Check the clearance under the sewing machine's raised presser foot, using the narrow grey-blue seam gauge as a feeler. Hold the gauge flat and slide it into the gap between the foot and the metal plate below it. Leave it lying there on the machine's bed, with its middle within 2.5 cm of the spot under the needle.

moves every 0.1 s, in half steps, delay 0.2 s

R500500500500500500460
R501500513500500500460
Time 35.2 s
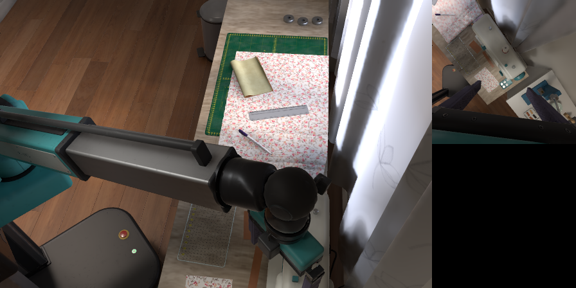C553 R518698321500600500558500419128e498637333

R499500534500500500460
R499502560501500498460
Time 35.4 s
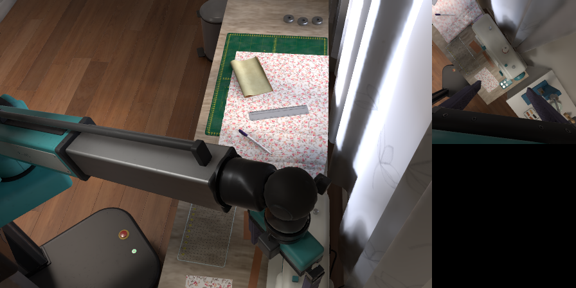C553 R518698321500600500558500419128e498637333

R500506582502500496460
R500510598503500497469
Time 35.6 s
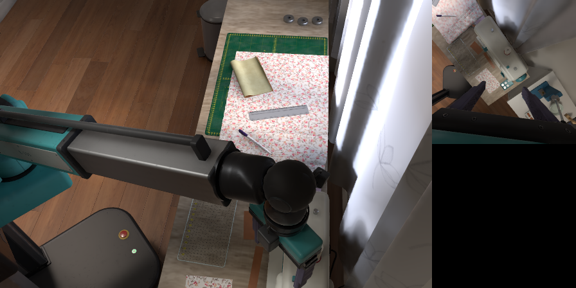C553 R518699326500600500558500419092e498637336

R501514607503500497500
R499520610503500497500
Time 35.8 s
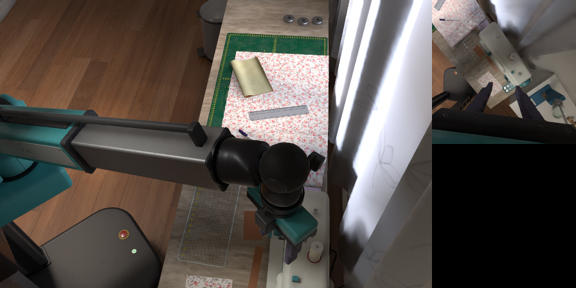C553 R518699335502600501558499419054e496638343

R499524610503500497500
R501526611504500495500
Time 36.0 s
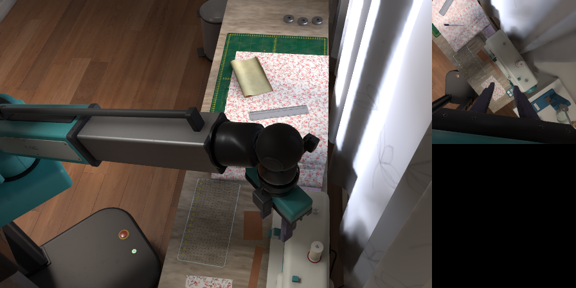C553 R519701347503600502558500419053e495639352

R502528609504500495500
R500532608503500497500
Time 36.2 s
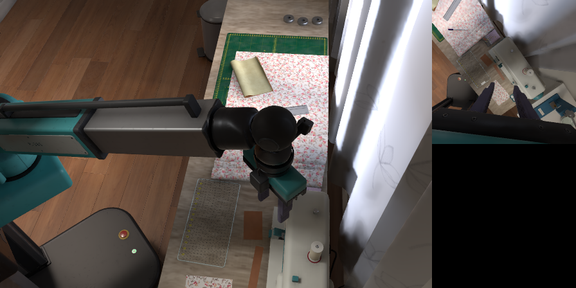C553 R518704358504600502558500419053e494642362

R500534608503500497500
R501536607504500495500
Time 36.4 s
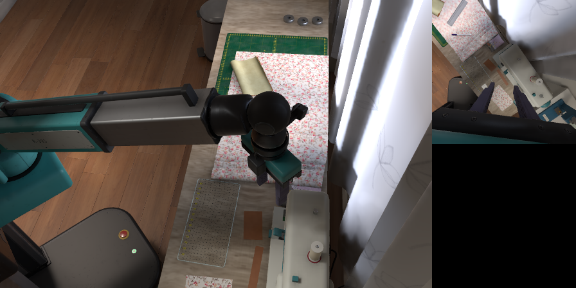C553 R518707370506600504558500419053e492644372

R499538606
R500540604503500497500
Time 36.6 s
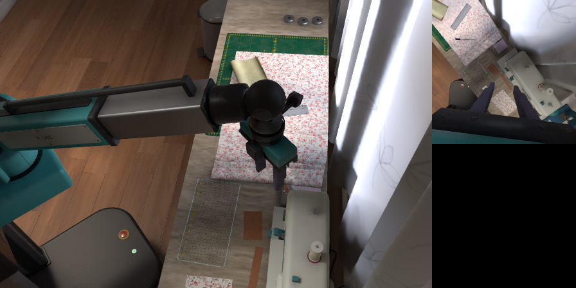C553 R519711382507600504558500419053e491648381

R500542604503502497500
R500544604503504497500
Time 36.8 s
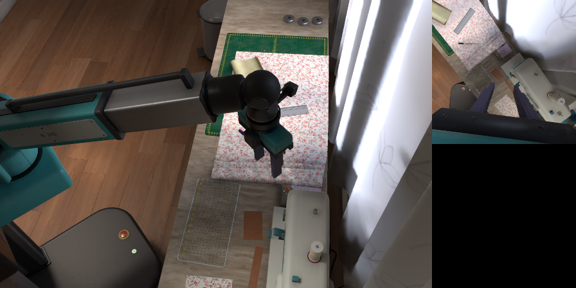C553 R518715393508600505558500419053e489652391

R498546603503506499500
R499548601503508499500
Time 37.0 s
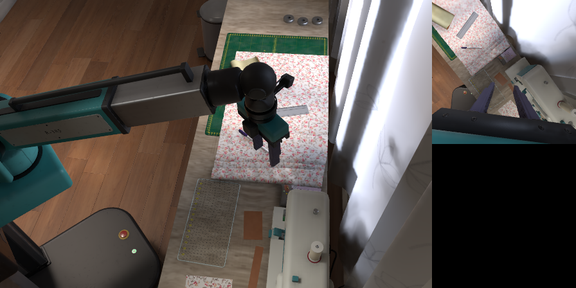C553 R518719404509599506557500418053e488656400

R500548600501510498500
R500550600500510500500
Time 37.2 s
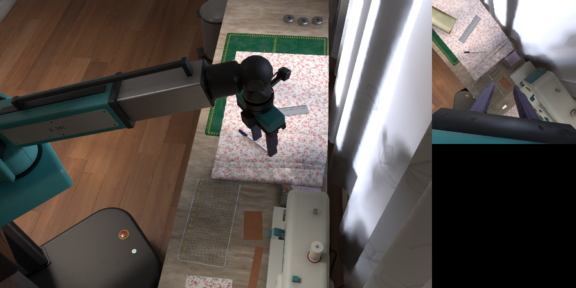C553 R518725415510599506555500416053e487660409

R500552600502512501500
R500554598502512501500
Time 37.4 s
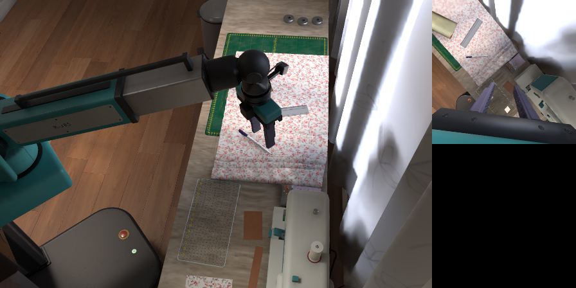C553 R518730425511599506552499414053e487665418

R499554595501514498500
R498556597501514498500
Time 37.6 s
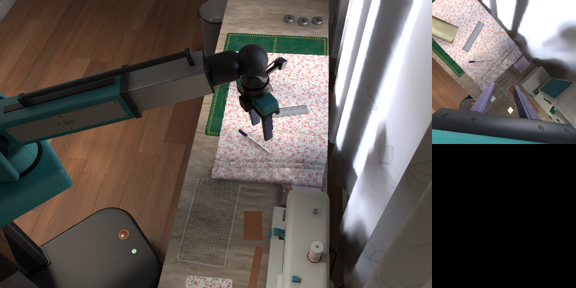C553 R518736436510599506548500412053e487670428

R498558597502514501500
R499560595502514501500
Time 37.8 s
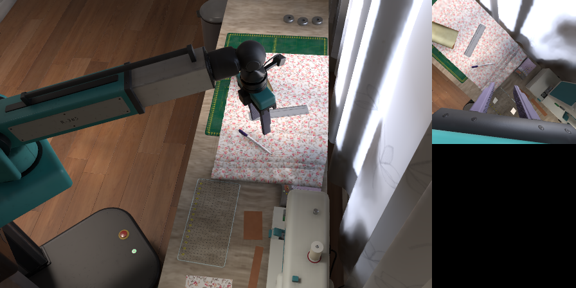C553 R518741446511599505543499410053e486675437

R500560593500514500500
R499560591500516500500
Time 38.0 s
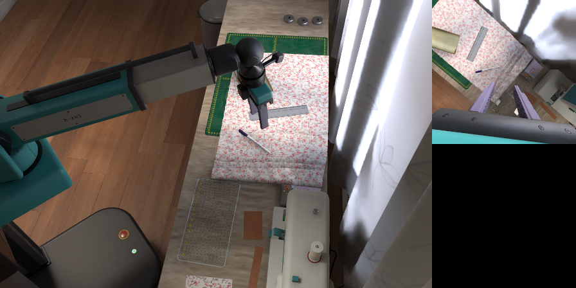C553 R518748456511599504538500408053e486680446

R499562591501516498500
R499564591503516499500
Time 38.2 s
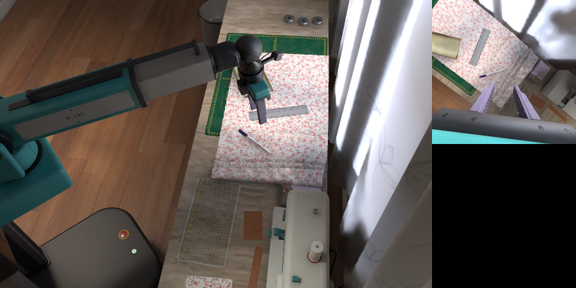C553 R518754466511599503533499406053e486685455

R499568591502516501500
R500570587500516500500
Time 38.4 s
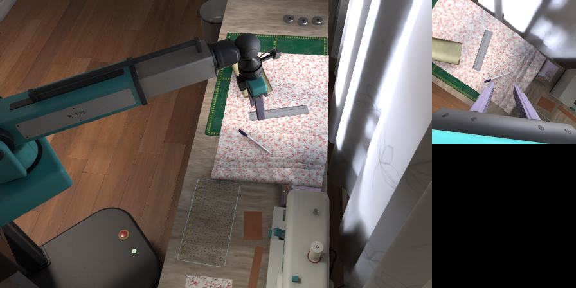C553 R518761476512599503527499404053e486691464

R499570584500514500500
R498572584503514499500
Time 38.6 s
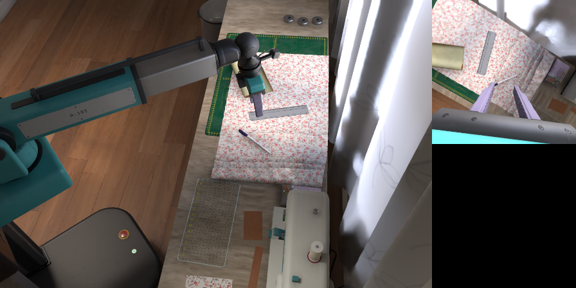C553 R518768485512599502521500402053e486697472

R498574582503512499500
R499574575500510500500
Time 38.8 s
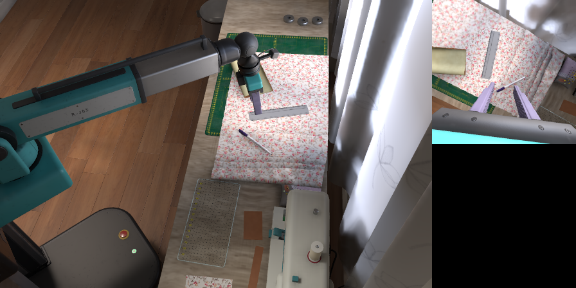C553 R518776494512599501516499401053e487704481

R499568565
R500556548
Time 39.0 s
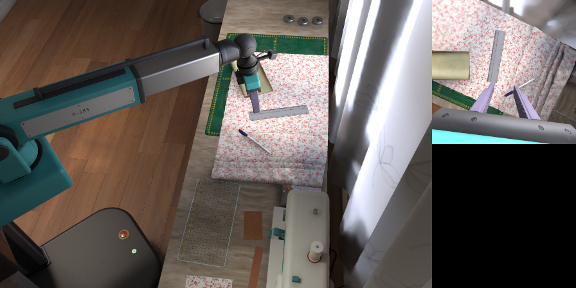C553 R517784503512599501512500401053e487711488

R501544535
R500528522
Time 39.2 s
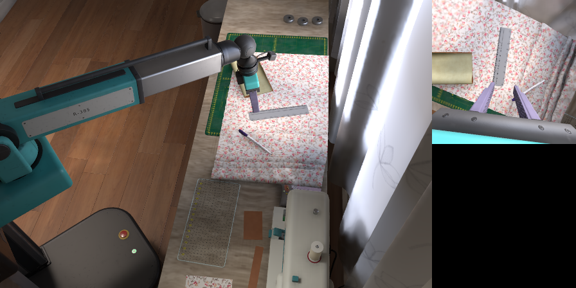C553 R517791509512599500510499401053e487717495

hold
hold
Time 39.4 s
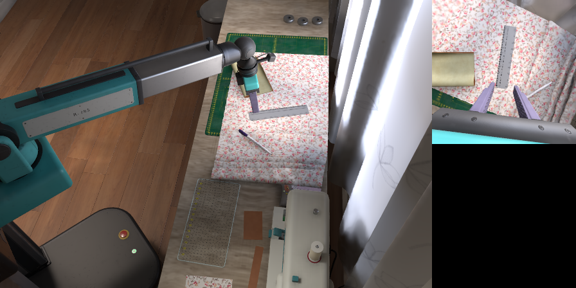C553 R517795512512599500510499401053e487722499

hold
hold
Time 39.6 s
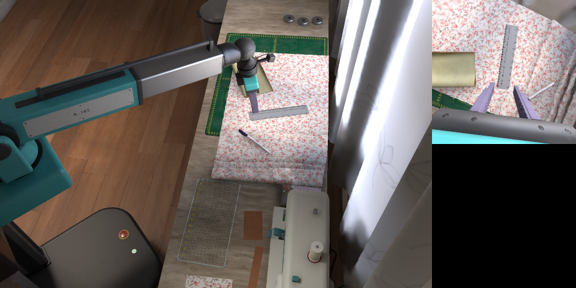C553 R517796513512599501510499401053e487723500

hold
R502518501
R502536501
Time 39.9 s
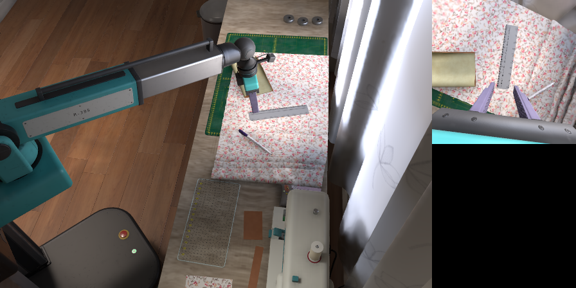C553 R517796513512599501510500401053e487723500

R502546501500502500500
R502546501
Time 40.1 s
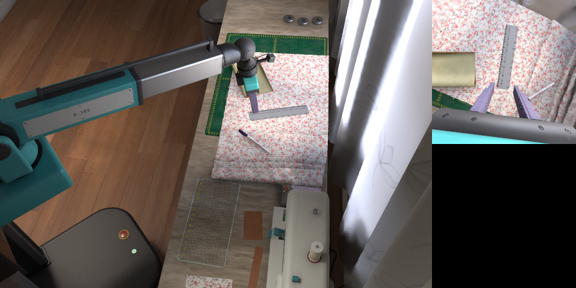C553 R517797513512599501510500401053e487724500

R502540501
R500532500
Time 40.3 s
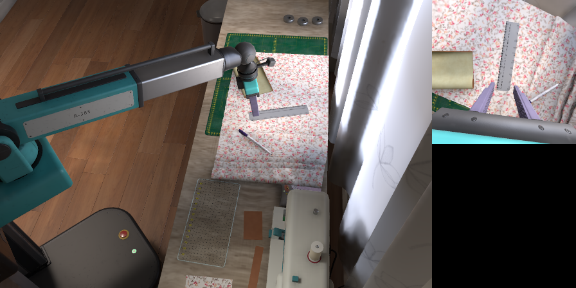C553 R518802513512599501510500400053e488728500

R500526500
R500520500
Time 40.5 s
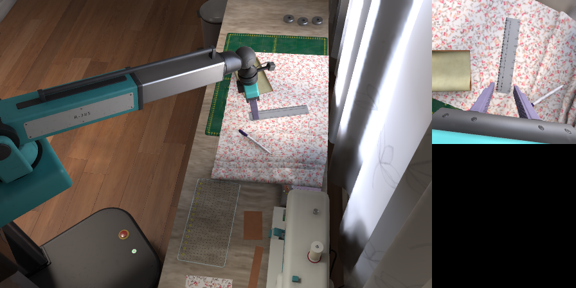C553 R518807513512599501510500400053e488732500

R500512500
hold
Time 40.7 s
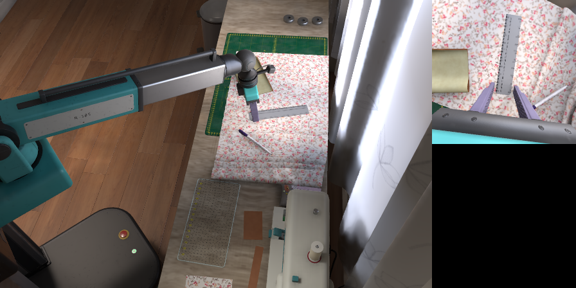C553 R518809513512599501510500400053e488735500

hold
R500506500
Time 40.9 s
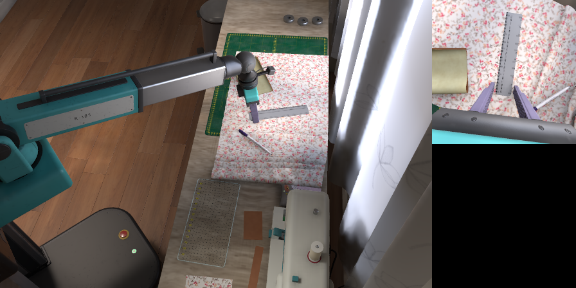C553 R518811513512599501510500400053e488736500

R500510500
hold
hold
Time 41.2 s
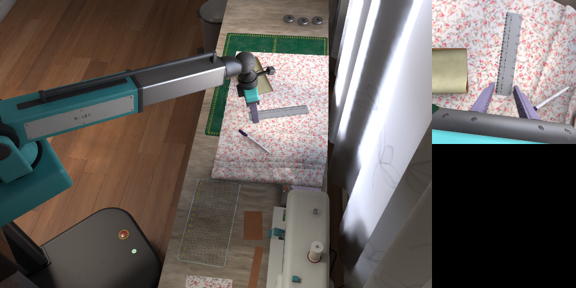C553 R518811513512599501510500400053e488736500

R500512500
R500514500500500500490
R500514500500500500490
R500514500500500500490
hold
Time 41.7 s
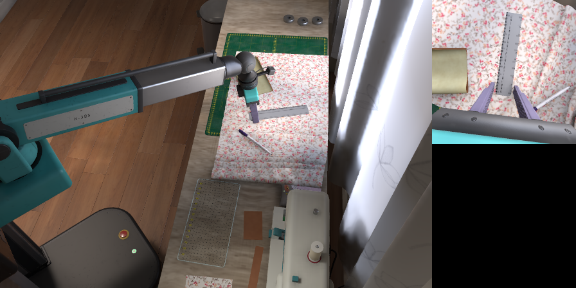C553 R518811513512599501510500400053e488736500

hold
R500514500500500500490
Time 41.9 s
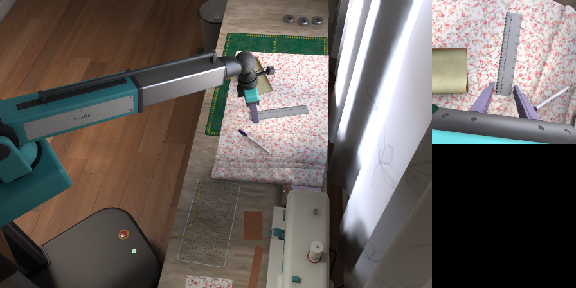C553 R518811513512599501510500400052e488736500

R500514500500500500490
R500514500500500500490
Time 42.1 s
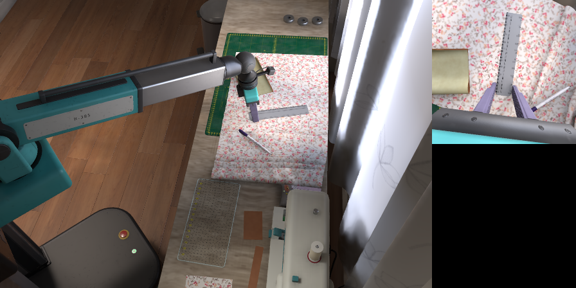C553 R518811513512599501510500400044e488736500

hold
hold
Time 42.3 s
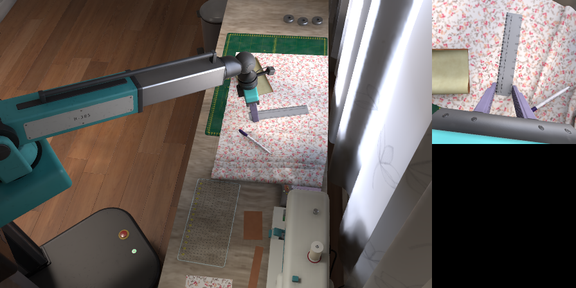C553 R518811513513599501510500400043e488736500

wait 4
R500502500
R500490500
R500476500
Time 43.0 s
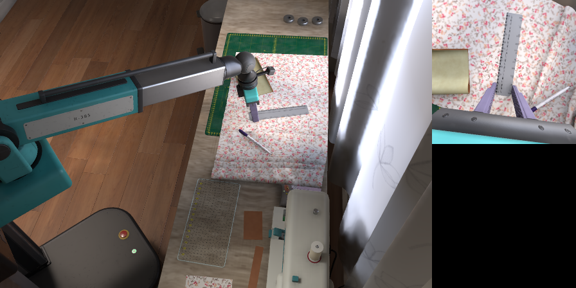C553 R518811513513599501510500400043e488736500

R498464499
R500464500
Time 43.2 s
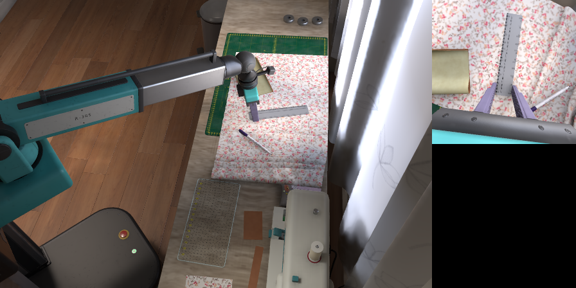C553 R518810513512599501510500400043e488735500

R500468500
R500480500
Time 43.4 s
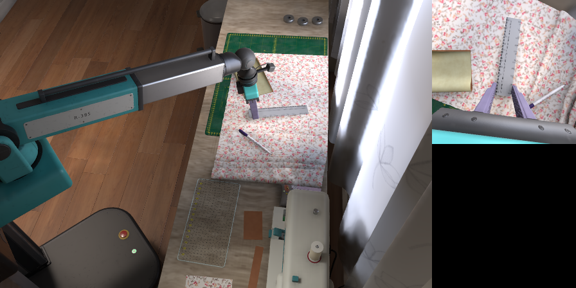C553 R518805513513599501510500400043e488732500

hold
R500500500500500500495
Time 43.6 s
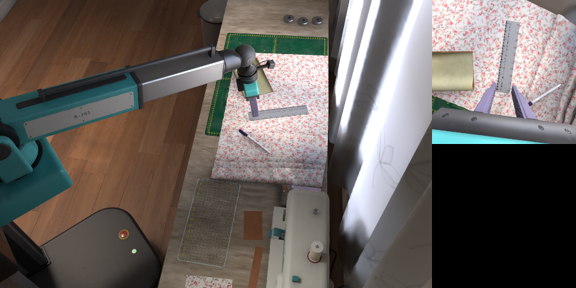C553 R518802513513599501510500400043e488729500

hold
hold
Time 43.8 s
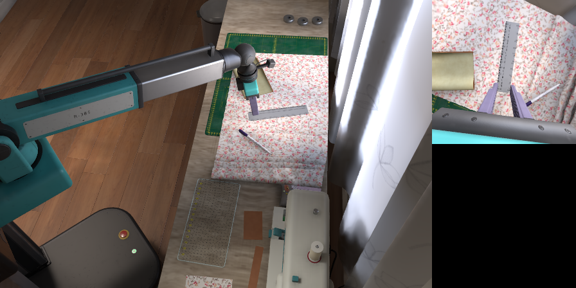C553 R518802513512599501510500400034e488728500

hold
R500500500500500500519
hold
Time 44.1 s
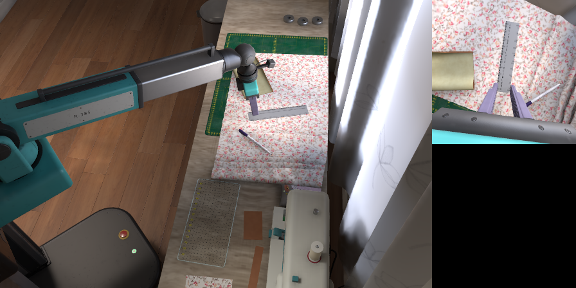C553 R518802513513599501510500400034e487728500

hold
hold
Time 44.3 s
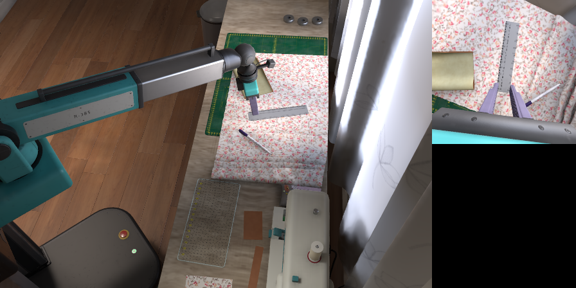C553 R518802513513599501510500400032e487728500

hold
hold
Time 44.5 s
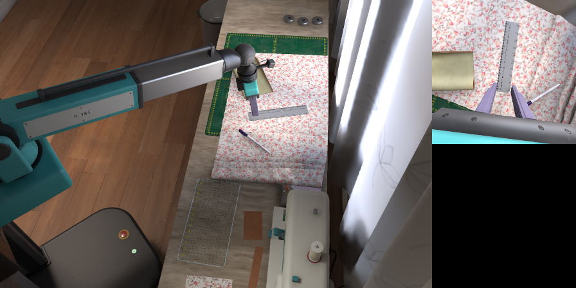C553 R518802513513599501510500400051e487728500

R500504500
R500520500
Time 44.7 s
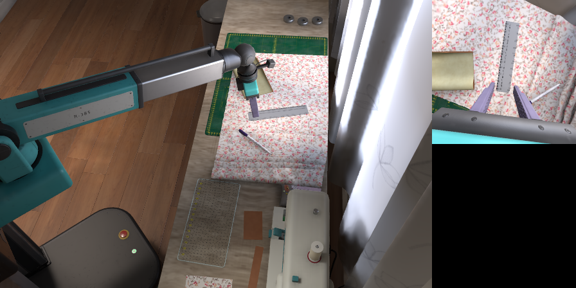C553 R518802513513599501510500400053e487728500

R499534502
R499536502
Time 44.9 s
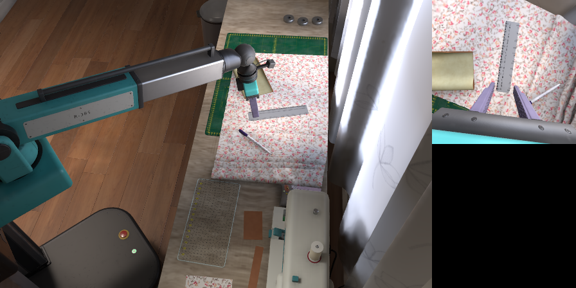C553 R518803513513599501510500400053e487729500

R500532500
R500528500
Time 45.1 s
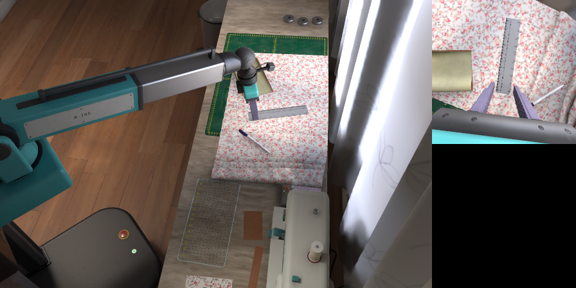C553 R517807513512599501510500400053e488732500

R500524500
R500516500
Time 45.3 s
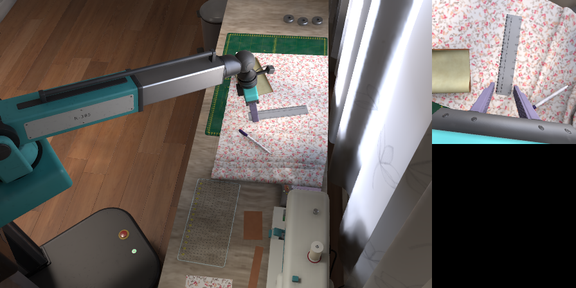C553 R518810513513599501510500400053e488735500

hold
hold
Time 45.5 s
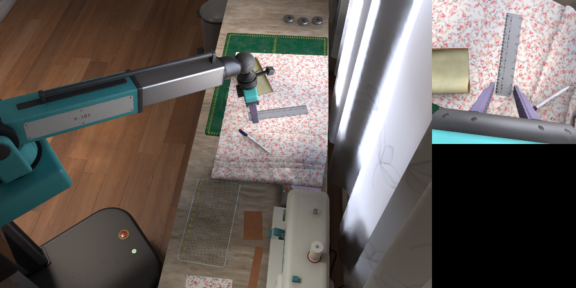C553 R518811513513599501510500400053e488736500

R500516500499500502496
hold
hold
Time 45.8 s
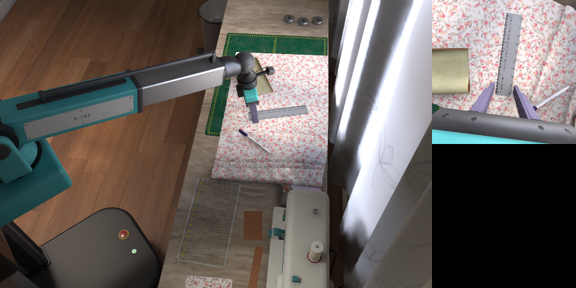C553 R518811513513599501510500400053e488736500

hold
hold
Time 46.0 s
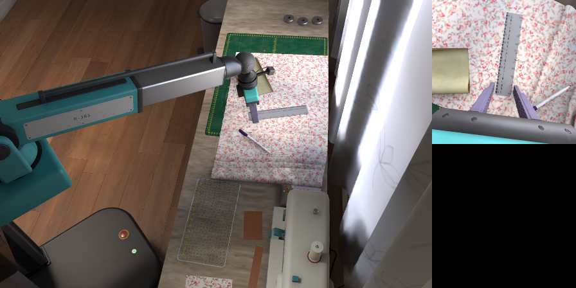C553 R518811513512599501510500400053e488736500

R500516500500500500496
hold
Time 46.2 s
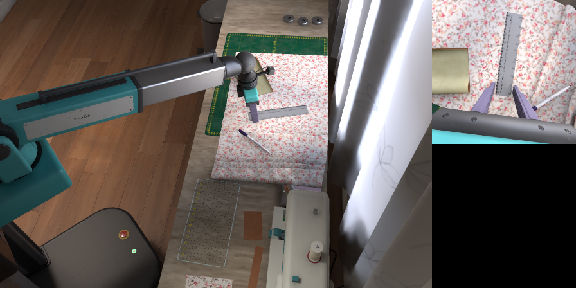C553 R518811513512599501510500400050e488736500

R500516500500500500496
hold
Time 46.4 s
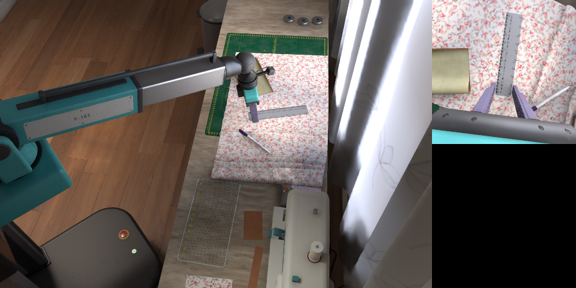C553 R518811513512599501510500400047e488736500

R500516500500500500496
hold
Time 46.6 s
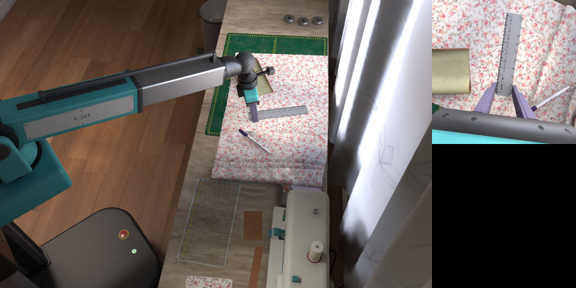C553 R518811513512599501510500400044e488736500

hold
hold
R500516500500500500506
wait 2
R500506500
R500494500
R500484500
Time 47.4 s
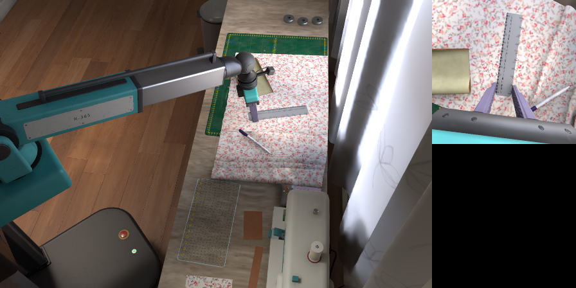C553 R518811513512599501510500400043e488736500

R500476500
R500482500
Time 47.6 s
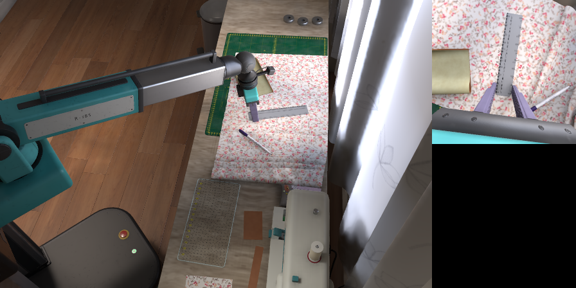C553 R518810513512599501510500400043e488736500

hold
hold
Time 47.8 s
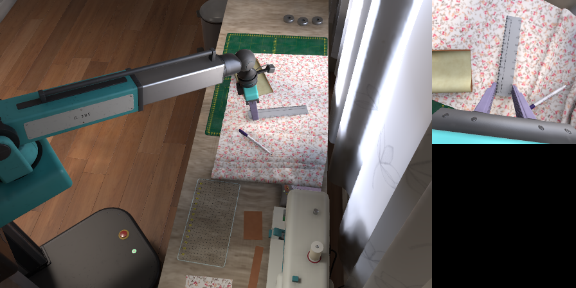C553 R518807513512599501510500400043e488734500

R486502498
R467502497
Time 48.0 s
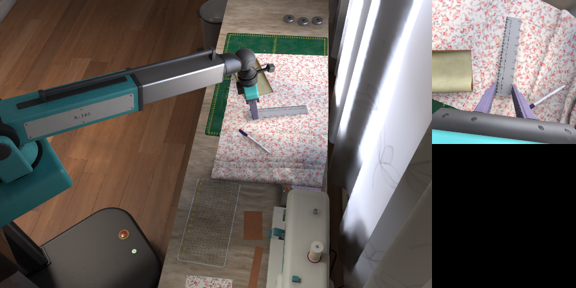C553 R518807513512599501510500400043e488733500

R448502495
R436500493
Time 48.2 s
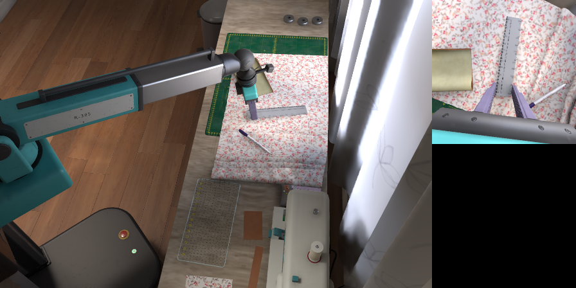C553 R516807513512599501510500400043e487733500

R428500491
R421500491
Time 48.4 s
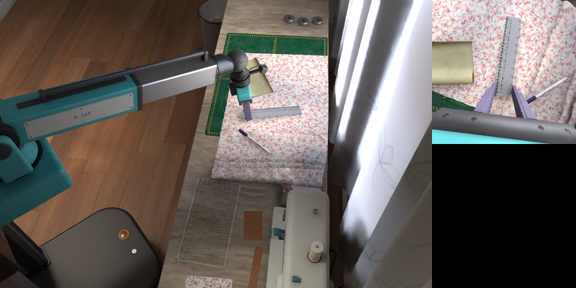C553 R510808512513599501510500400043e482733499

R418500489
R420502490
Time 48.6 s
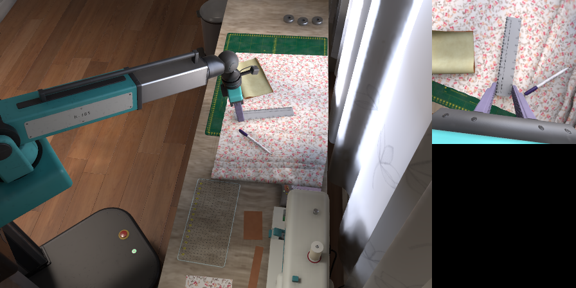C553 R502807511513599501510500400043e474733498

R432504491
R448508495
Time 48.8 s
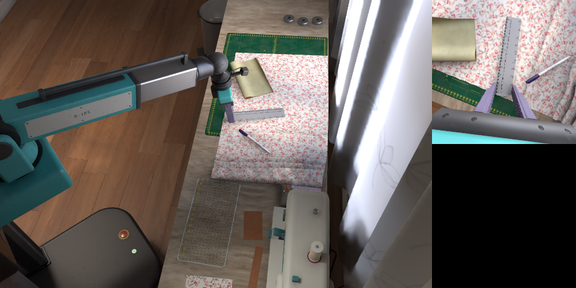C553 R493807510513599501510500400043e466732496

R464510498
R476512496
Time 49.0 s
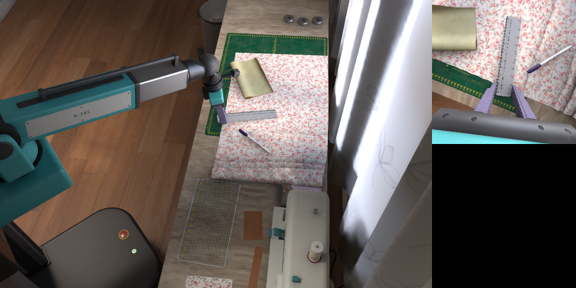C553 R486808509513599501510500400043e458733495

R486510496
R492508499
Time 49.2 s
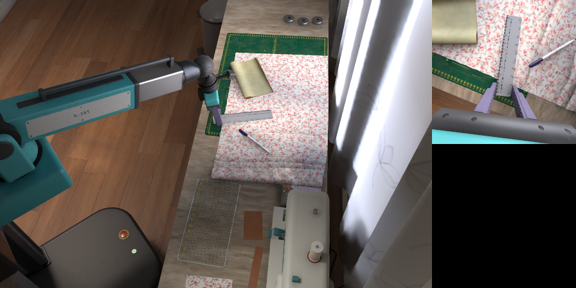C553 R483809509513599501510500400043e455733495

R497506501
hold
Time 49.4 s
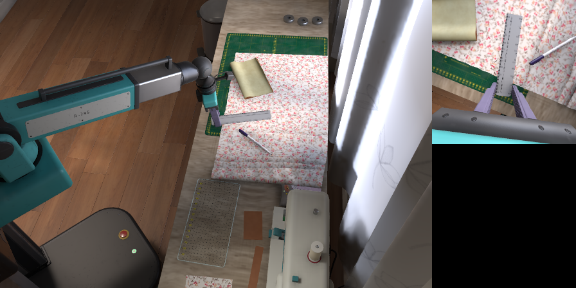C553 R482810509512599501510500400043e453734494

R500500500
hold
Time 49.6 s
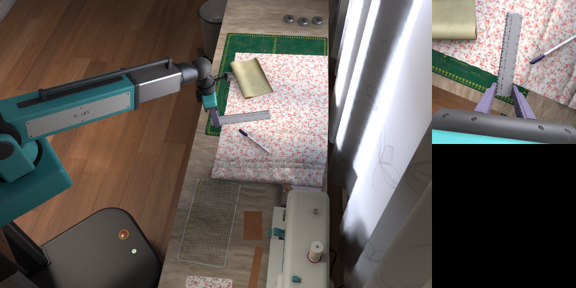C553 R481811509512599501510500400043e453735494

R500500500500500500511
hold
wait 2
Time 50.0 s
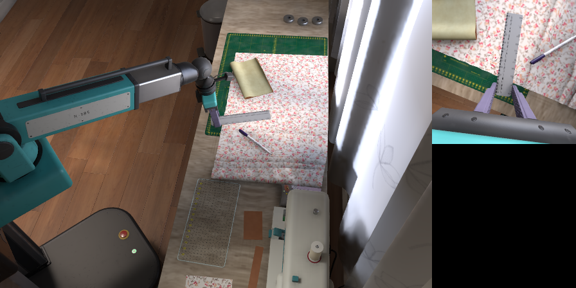C553 R481811509512599501510500400043e453735494

hold
hold
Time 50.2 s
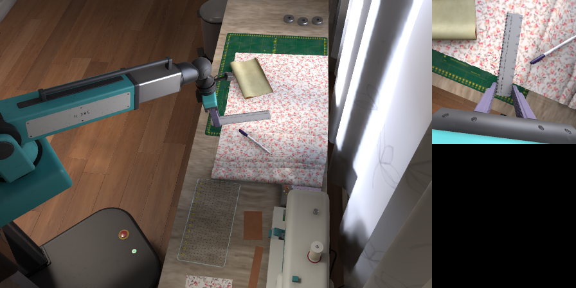C553 R481811509512599501510500400043e453735494

hold
R496498500499500508500
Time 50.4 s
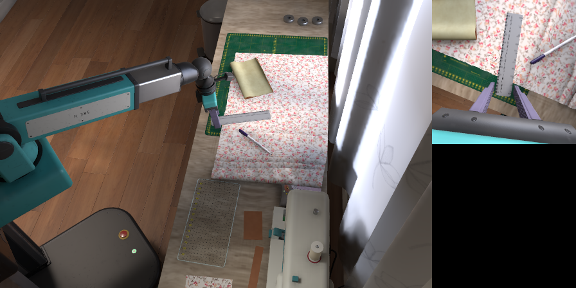C553 R481811509512599501510500400054e453735494

R492498499498500514500
R492500499499500517500
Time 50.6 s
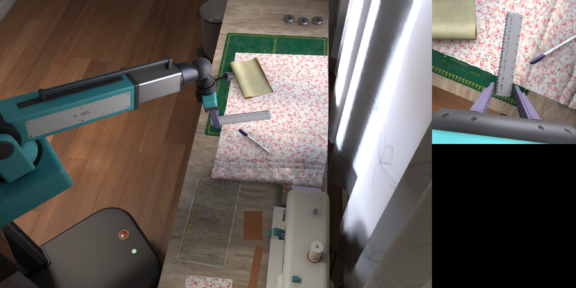C553 R481811509512599501510500400054e453735494

R492504499498500514500
R494508500498500510500
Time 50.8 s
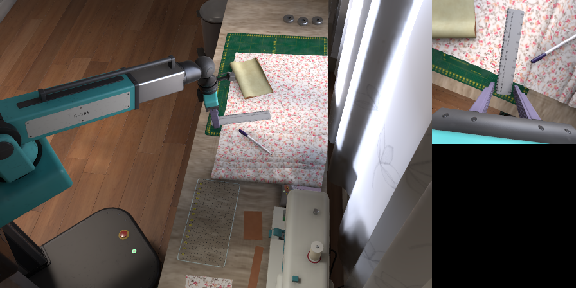C553 R480811509506600500510500400054e455734495

R498510499
R500508500
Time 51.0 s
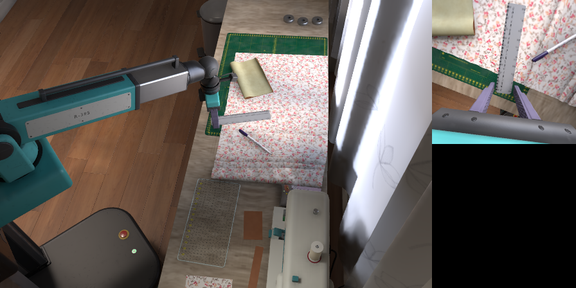C553 R479811509501600500510500400054e458735495

hold
hold
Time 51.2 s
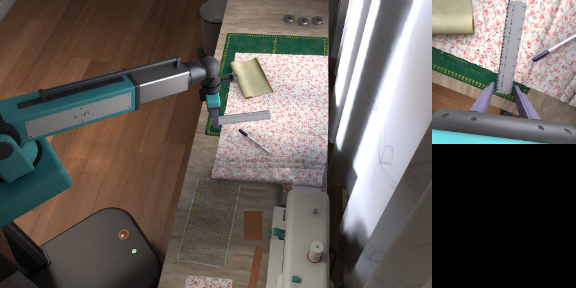C553 R479811509500600500510500400054e459735495

R500508500500500500478
hold
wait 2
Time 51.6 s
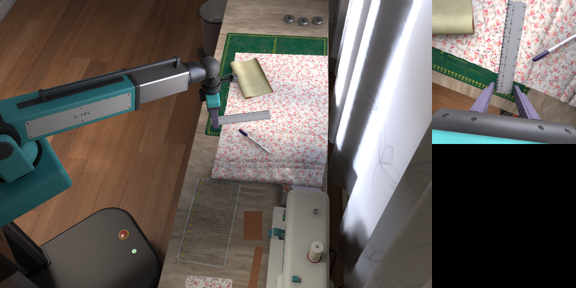C553 R479811509500600500510500400054e459735495

hold
hold
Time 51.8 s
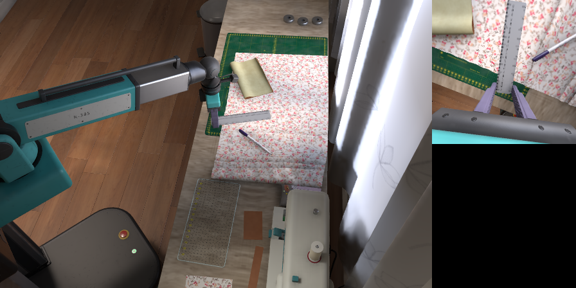C553 R479811508500600500510500400043e459735495

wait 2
R499498502
R499490502
R500476500
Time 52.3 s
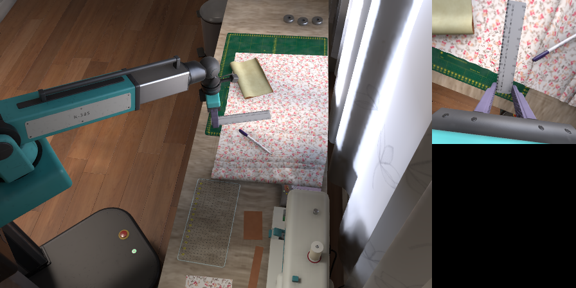C553 R479811508500600500510500400043e459735495

R500466500
R500464500
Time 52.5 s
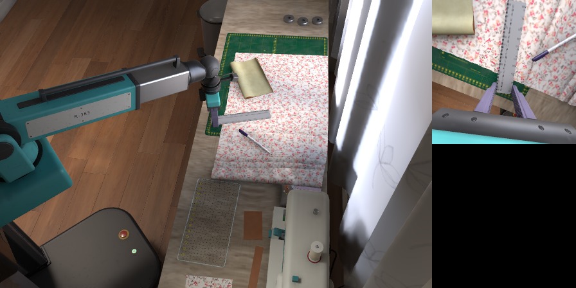C553 R479810509500600500510500400043e459734495

R500468500
R500482500
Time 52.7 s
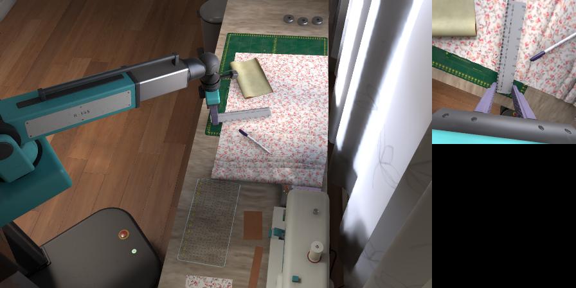C553 R479806509500600500510500400043e459732495

hold
hold
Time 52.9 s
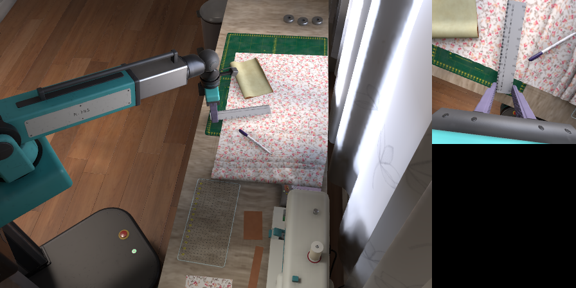C553 R479803509500600500510500400043e459729495

R509488493500506500500
R519476486500514500500
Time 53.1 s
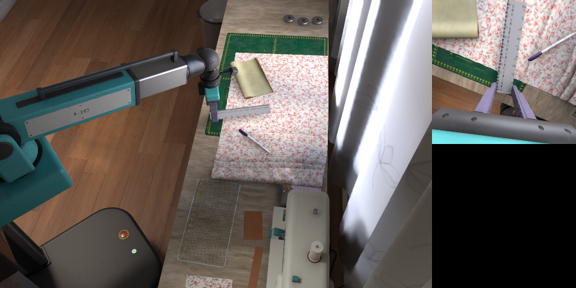C553 R479803509500600500510500400043e459728495

R530470480500522500500
R537470474500528500500
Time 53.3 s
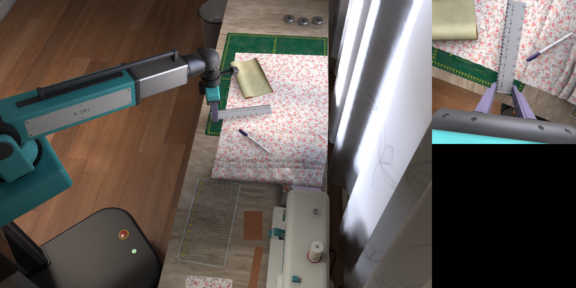C553 R480801508500600500507500400043e459727494

R544472468500534500500
R546474467500536500500
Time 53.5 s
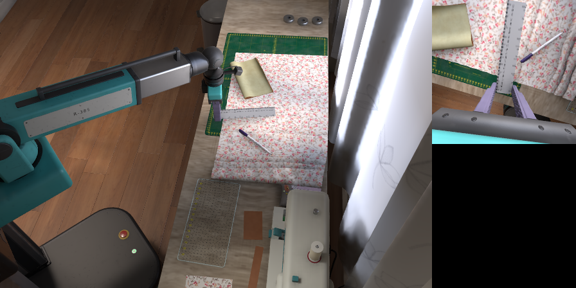C553 R484798505500600500498500400043e462725493

R549478466500538500500
R549480466498538499500
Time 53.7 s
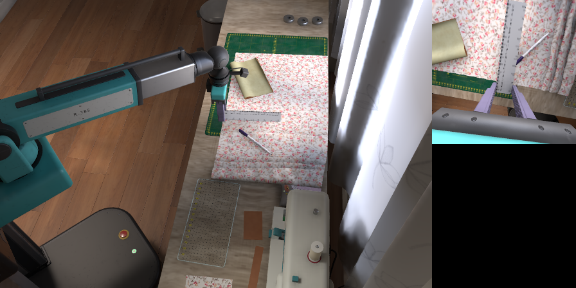C553 R488795502500600500485500401043e466722490

R550482464498536499500
R549484466501536498500
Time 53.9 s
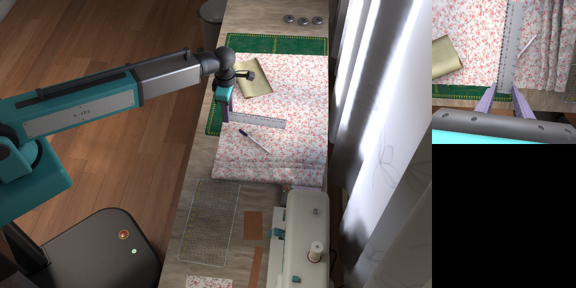C553 R494793498499600500471500404043e471720487

R549488466501538498500
R551488467500538500500
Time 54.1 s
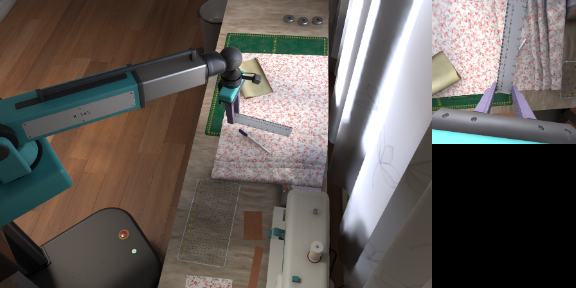C553 R499791495500600500459500409043e476718485

R551490465498536499500
R551490465500536500500
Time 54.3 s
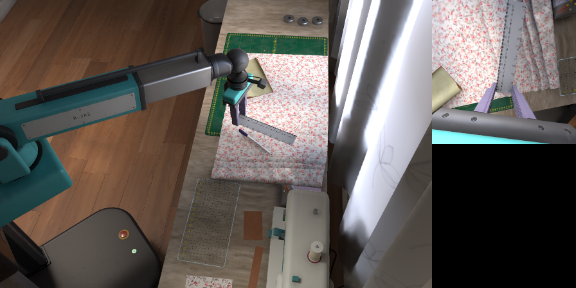C553 R504790491500600500446500416043e480717481

R550492463500536500500
R550494464500536500500
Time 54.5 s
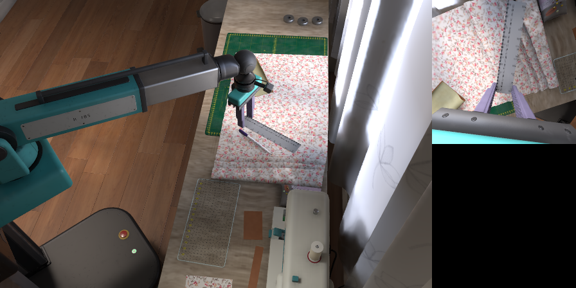C553 R509789487500600500435500424043e485716478

R550494463498538499500
R550494463499538497500
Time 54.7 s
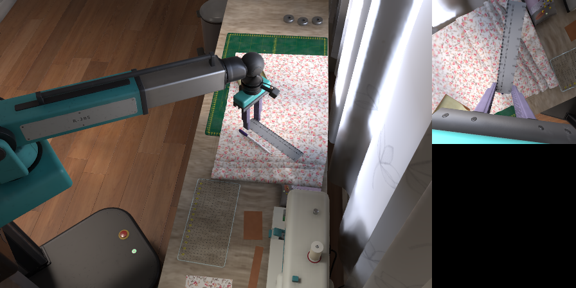C553 R515788483499600500426500433043e491715475

R551496461501536498500
R550498463500536500500
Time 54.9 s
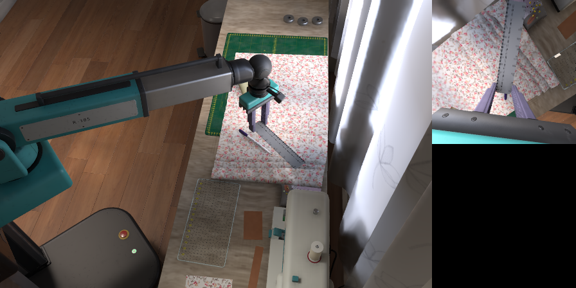C553 R520787480500600500417500444043e496715472

R553498461500538500500
R554500460500538500500
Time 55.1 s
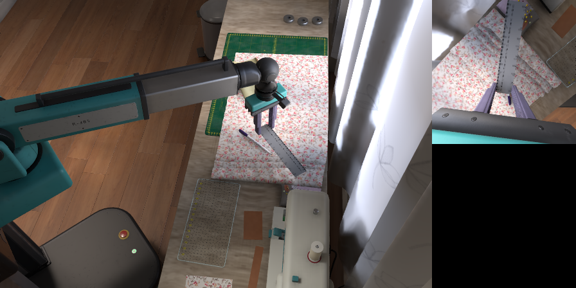C553 R525787475500600501410500456043e500715468

R553500457501536498500
R553500457499536497500
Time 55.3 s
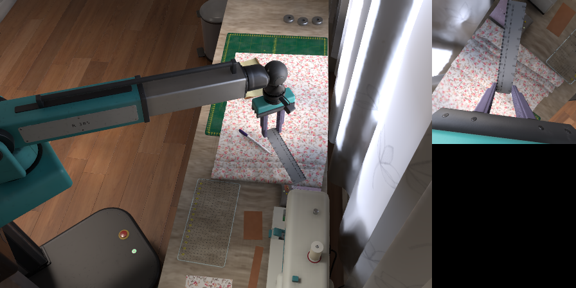C553 R531787471500600500405500469043e506715465

R554502453498536499500
R555504451500536500500
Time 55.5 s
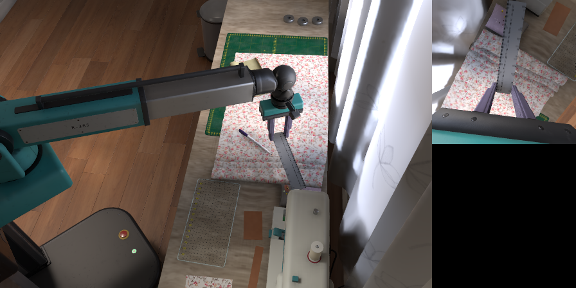C553 R537787467500600501402500482043e511715461

R552504453500534500500
R546504457500528500500
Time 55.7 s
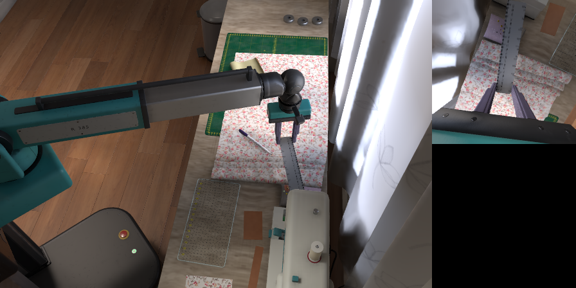C553 R542787462500600500400500496043e517715457

R538504462500520500500
R528506469501512498500
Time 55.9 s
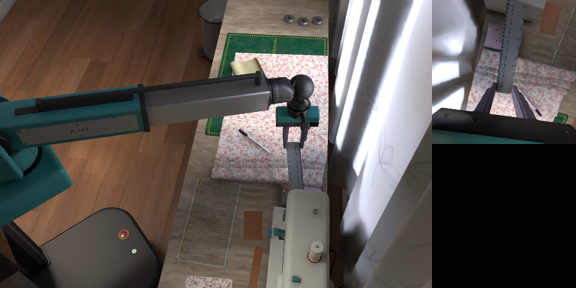C553 R548788457500600501400500508043e522715453

R514504482
hold
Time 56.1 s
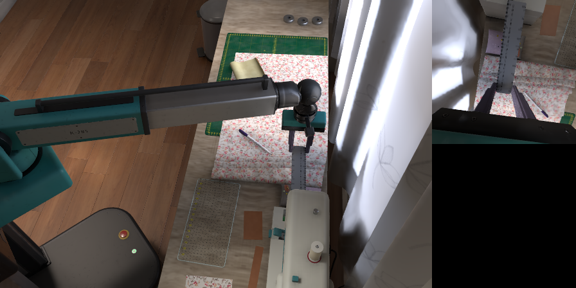C553 R552788453500600501401500514043e527716449

hold
R500500500
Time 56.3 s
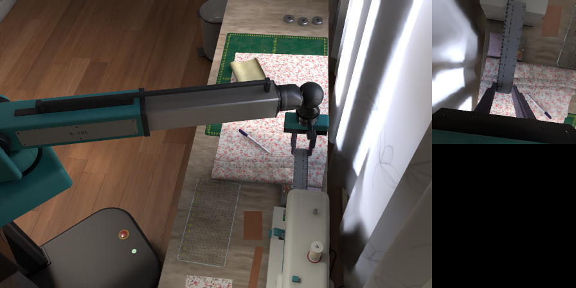C553 R553789451501600501401500515043e528716447

R501500498499500502500
R497506486
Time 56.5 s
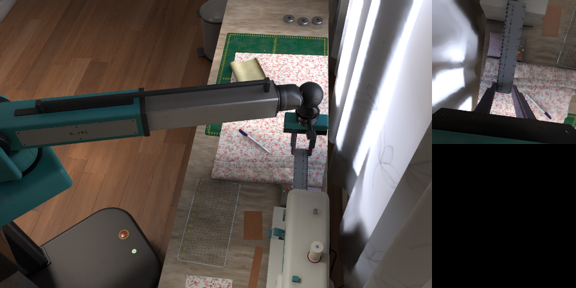C553 R553788451501600501401501515043e528716447

R496510472
R494512463
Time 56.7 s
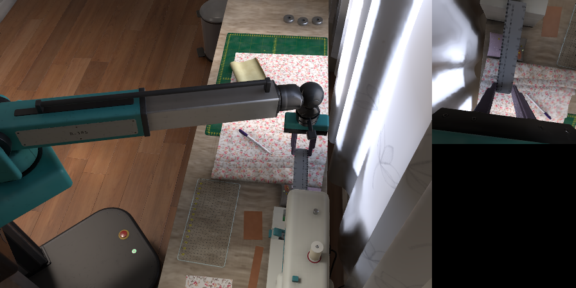C553 R553789451500600501401500515043e528716447

R493508460
R493504456
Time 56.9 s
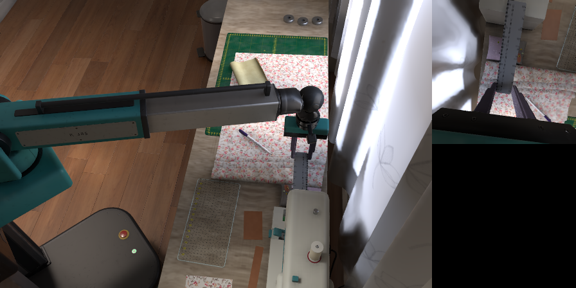C553 R552790447500600501401500515043e528717444

R494502452
R492500451
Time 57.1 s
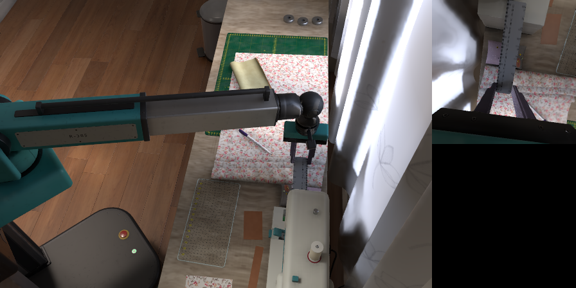C553 R551791443500600501401500515043e527718441

R493500449
R493500445
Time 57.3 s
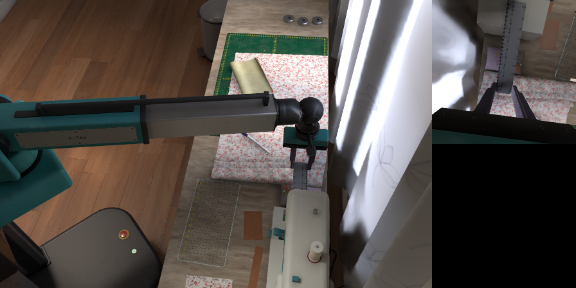C553 R551791438500600501401500515043e526718436

R492500442
R490498435
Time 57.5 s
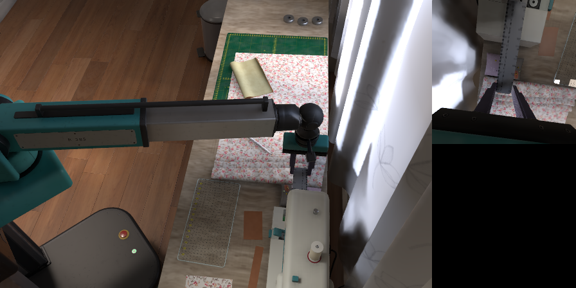C553 R550791432500600501401500515043e525718431

R489498433
R489500433
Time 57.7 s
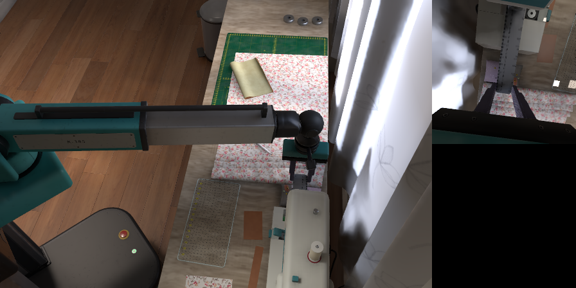C553 R549791426500600501401500515043e524718426

R489500437
R491500444
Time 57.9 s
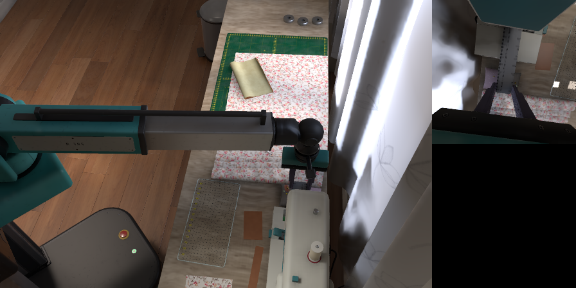C553 R548791419500600501401500515043e523718419

R493500454
R496502468
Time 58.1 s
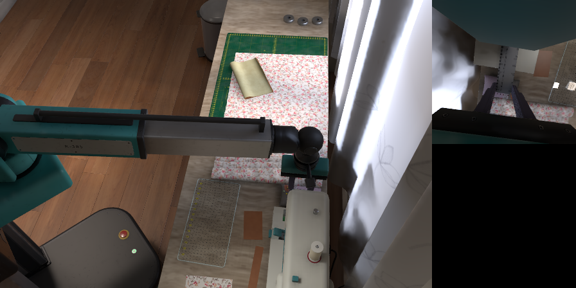C553 R547791412500600501401500515043e522718414

R498502480
R498504488498500499500
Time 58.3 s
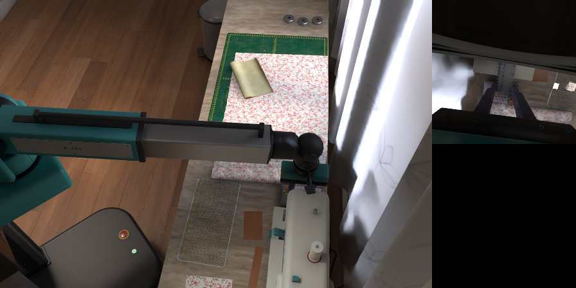C553 R546791408500600501401500515043e521718409

R498506495
hold
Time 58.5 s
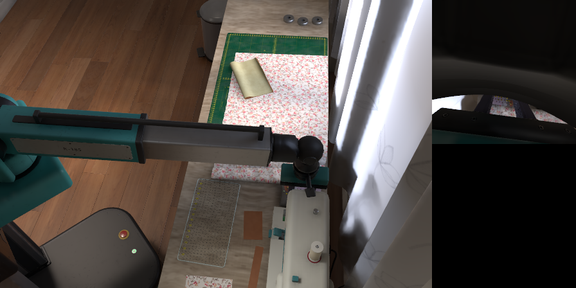C553 R546791406500600501401500515043e521719407

hold
R500502500500500500523
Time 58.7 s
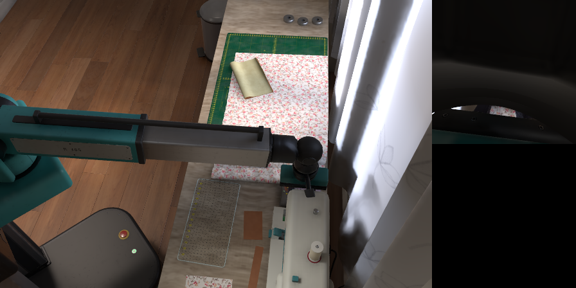C553 R546792406500600500401500515043e521719407

hold
hold
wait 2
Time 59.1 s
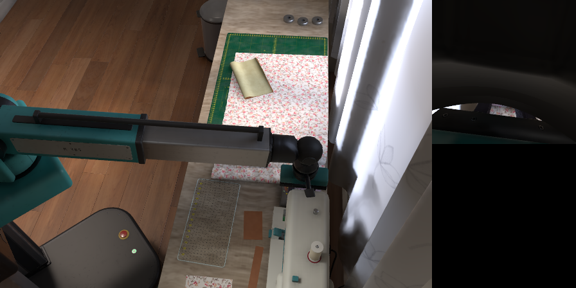C553 R546792406500600500401500515043e521719407

hold
R502494505
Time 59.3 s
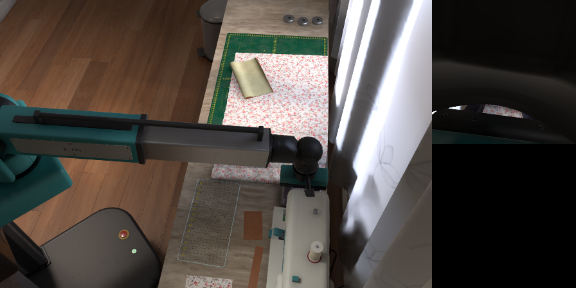C553 R546792405500600500401500515066e521719407

R502486510
R502472520
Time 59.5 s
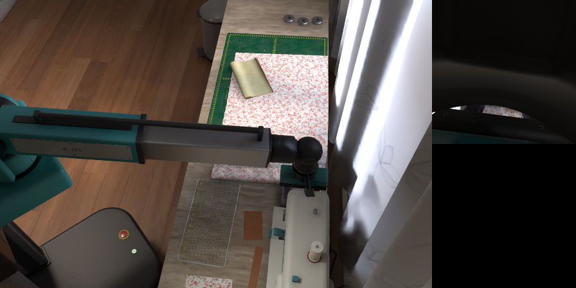C553 R546792406500600500401500515066e521719407

R504458532
R508448549
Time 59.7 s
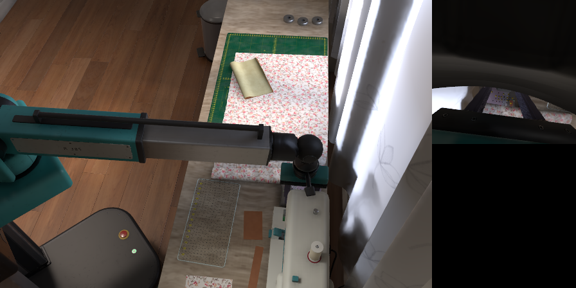C553 R546790407500600500401500515066e521718408

R511444561
R510444565
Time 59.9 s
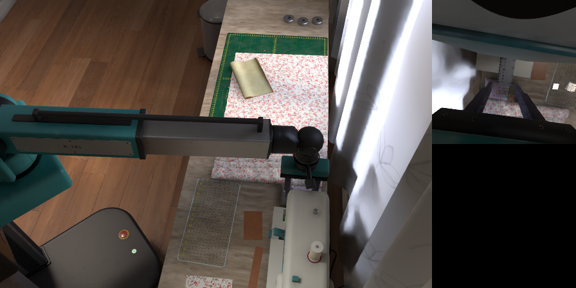C553 R546785411500600500401500515066e521714411

R509452562
R509464551
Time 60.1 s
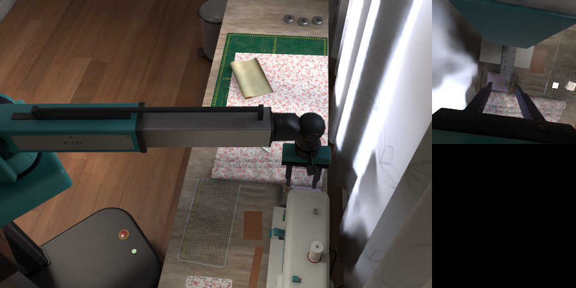C553 R548779418500600500401500515066e522709416

R506478537
R504488521
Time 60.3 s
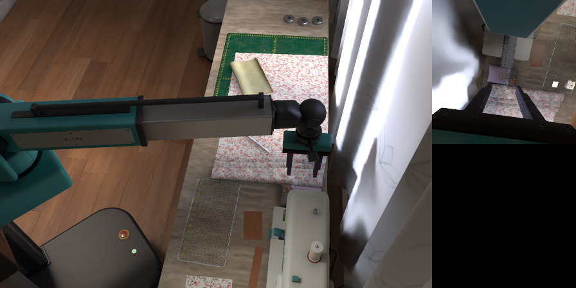C553 R548774424500600500401500515066e523704422

R501496509
hold
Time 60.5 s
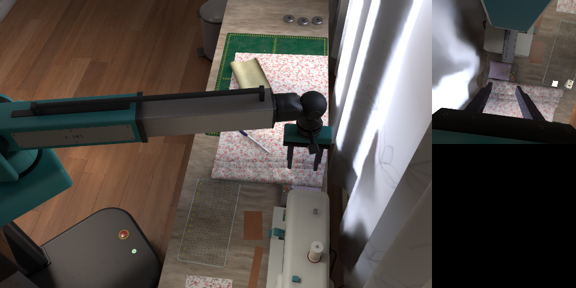C553 R549772427500600500401500515066e524702426

hold
hold
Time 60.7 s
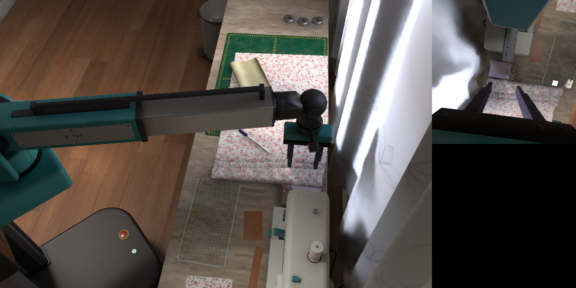C553 R549772428500600500401500515066e524702427

hold
hold
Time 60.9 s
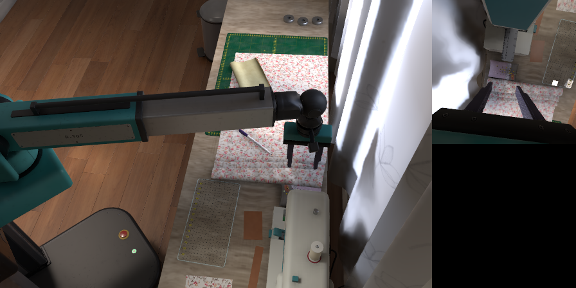C553 R549772428500600500401500515066e524702427

hold
hold
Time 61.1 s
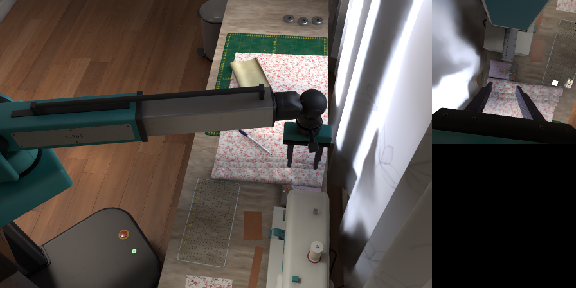C553 R549772428500600500401500515066e524702427

hold
hold
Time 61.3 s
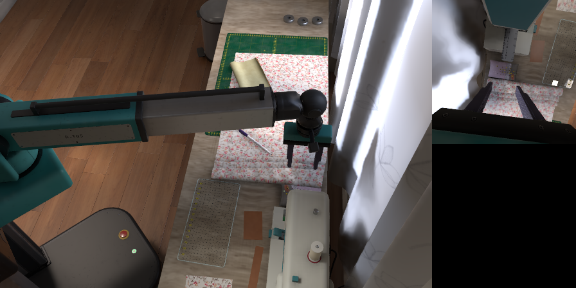C553 R549772428500600500401500515066e524702427

done
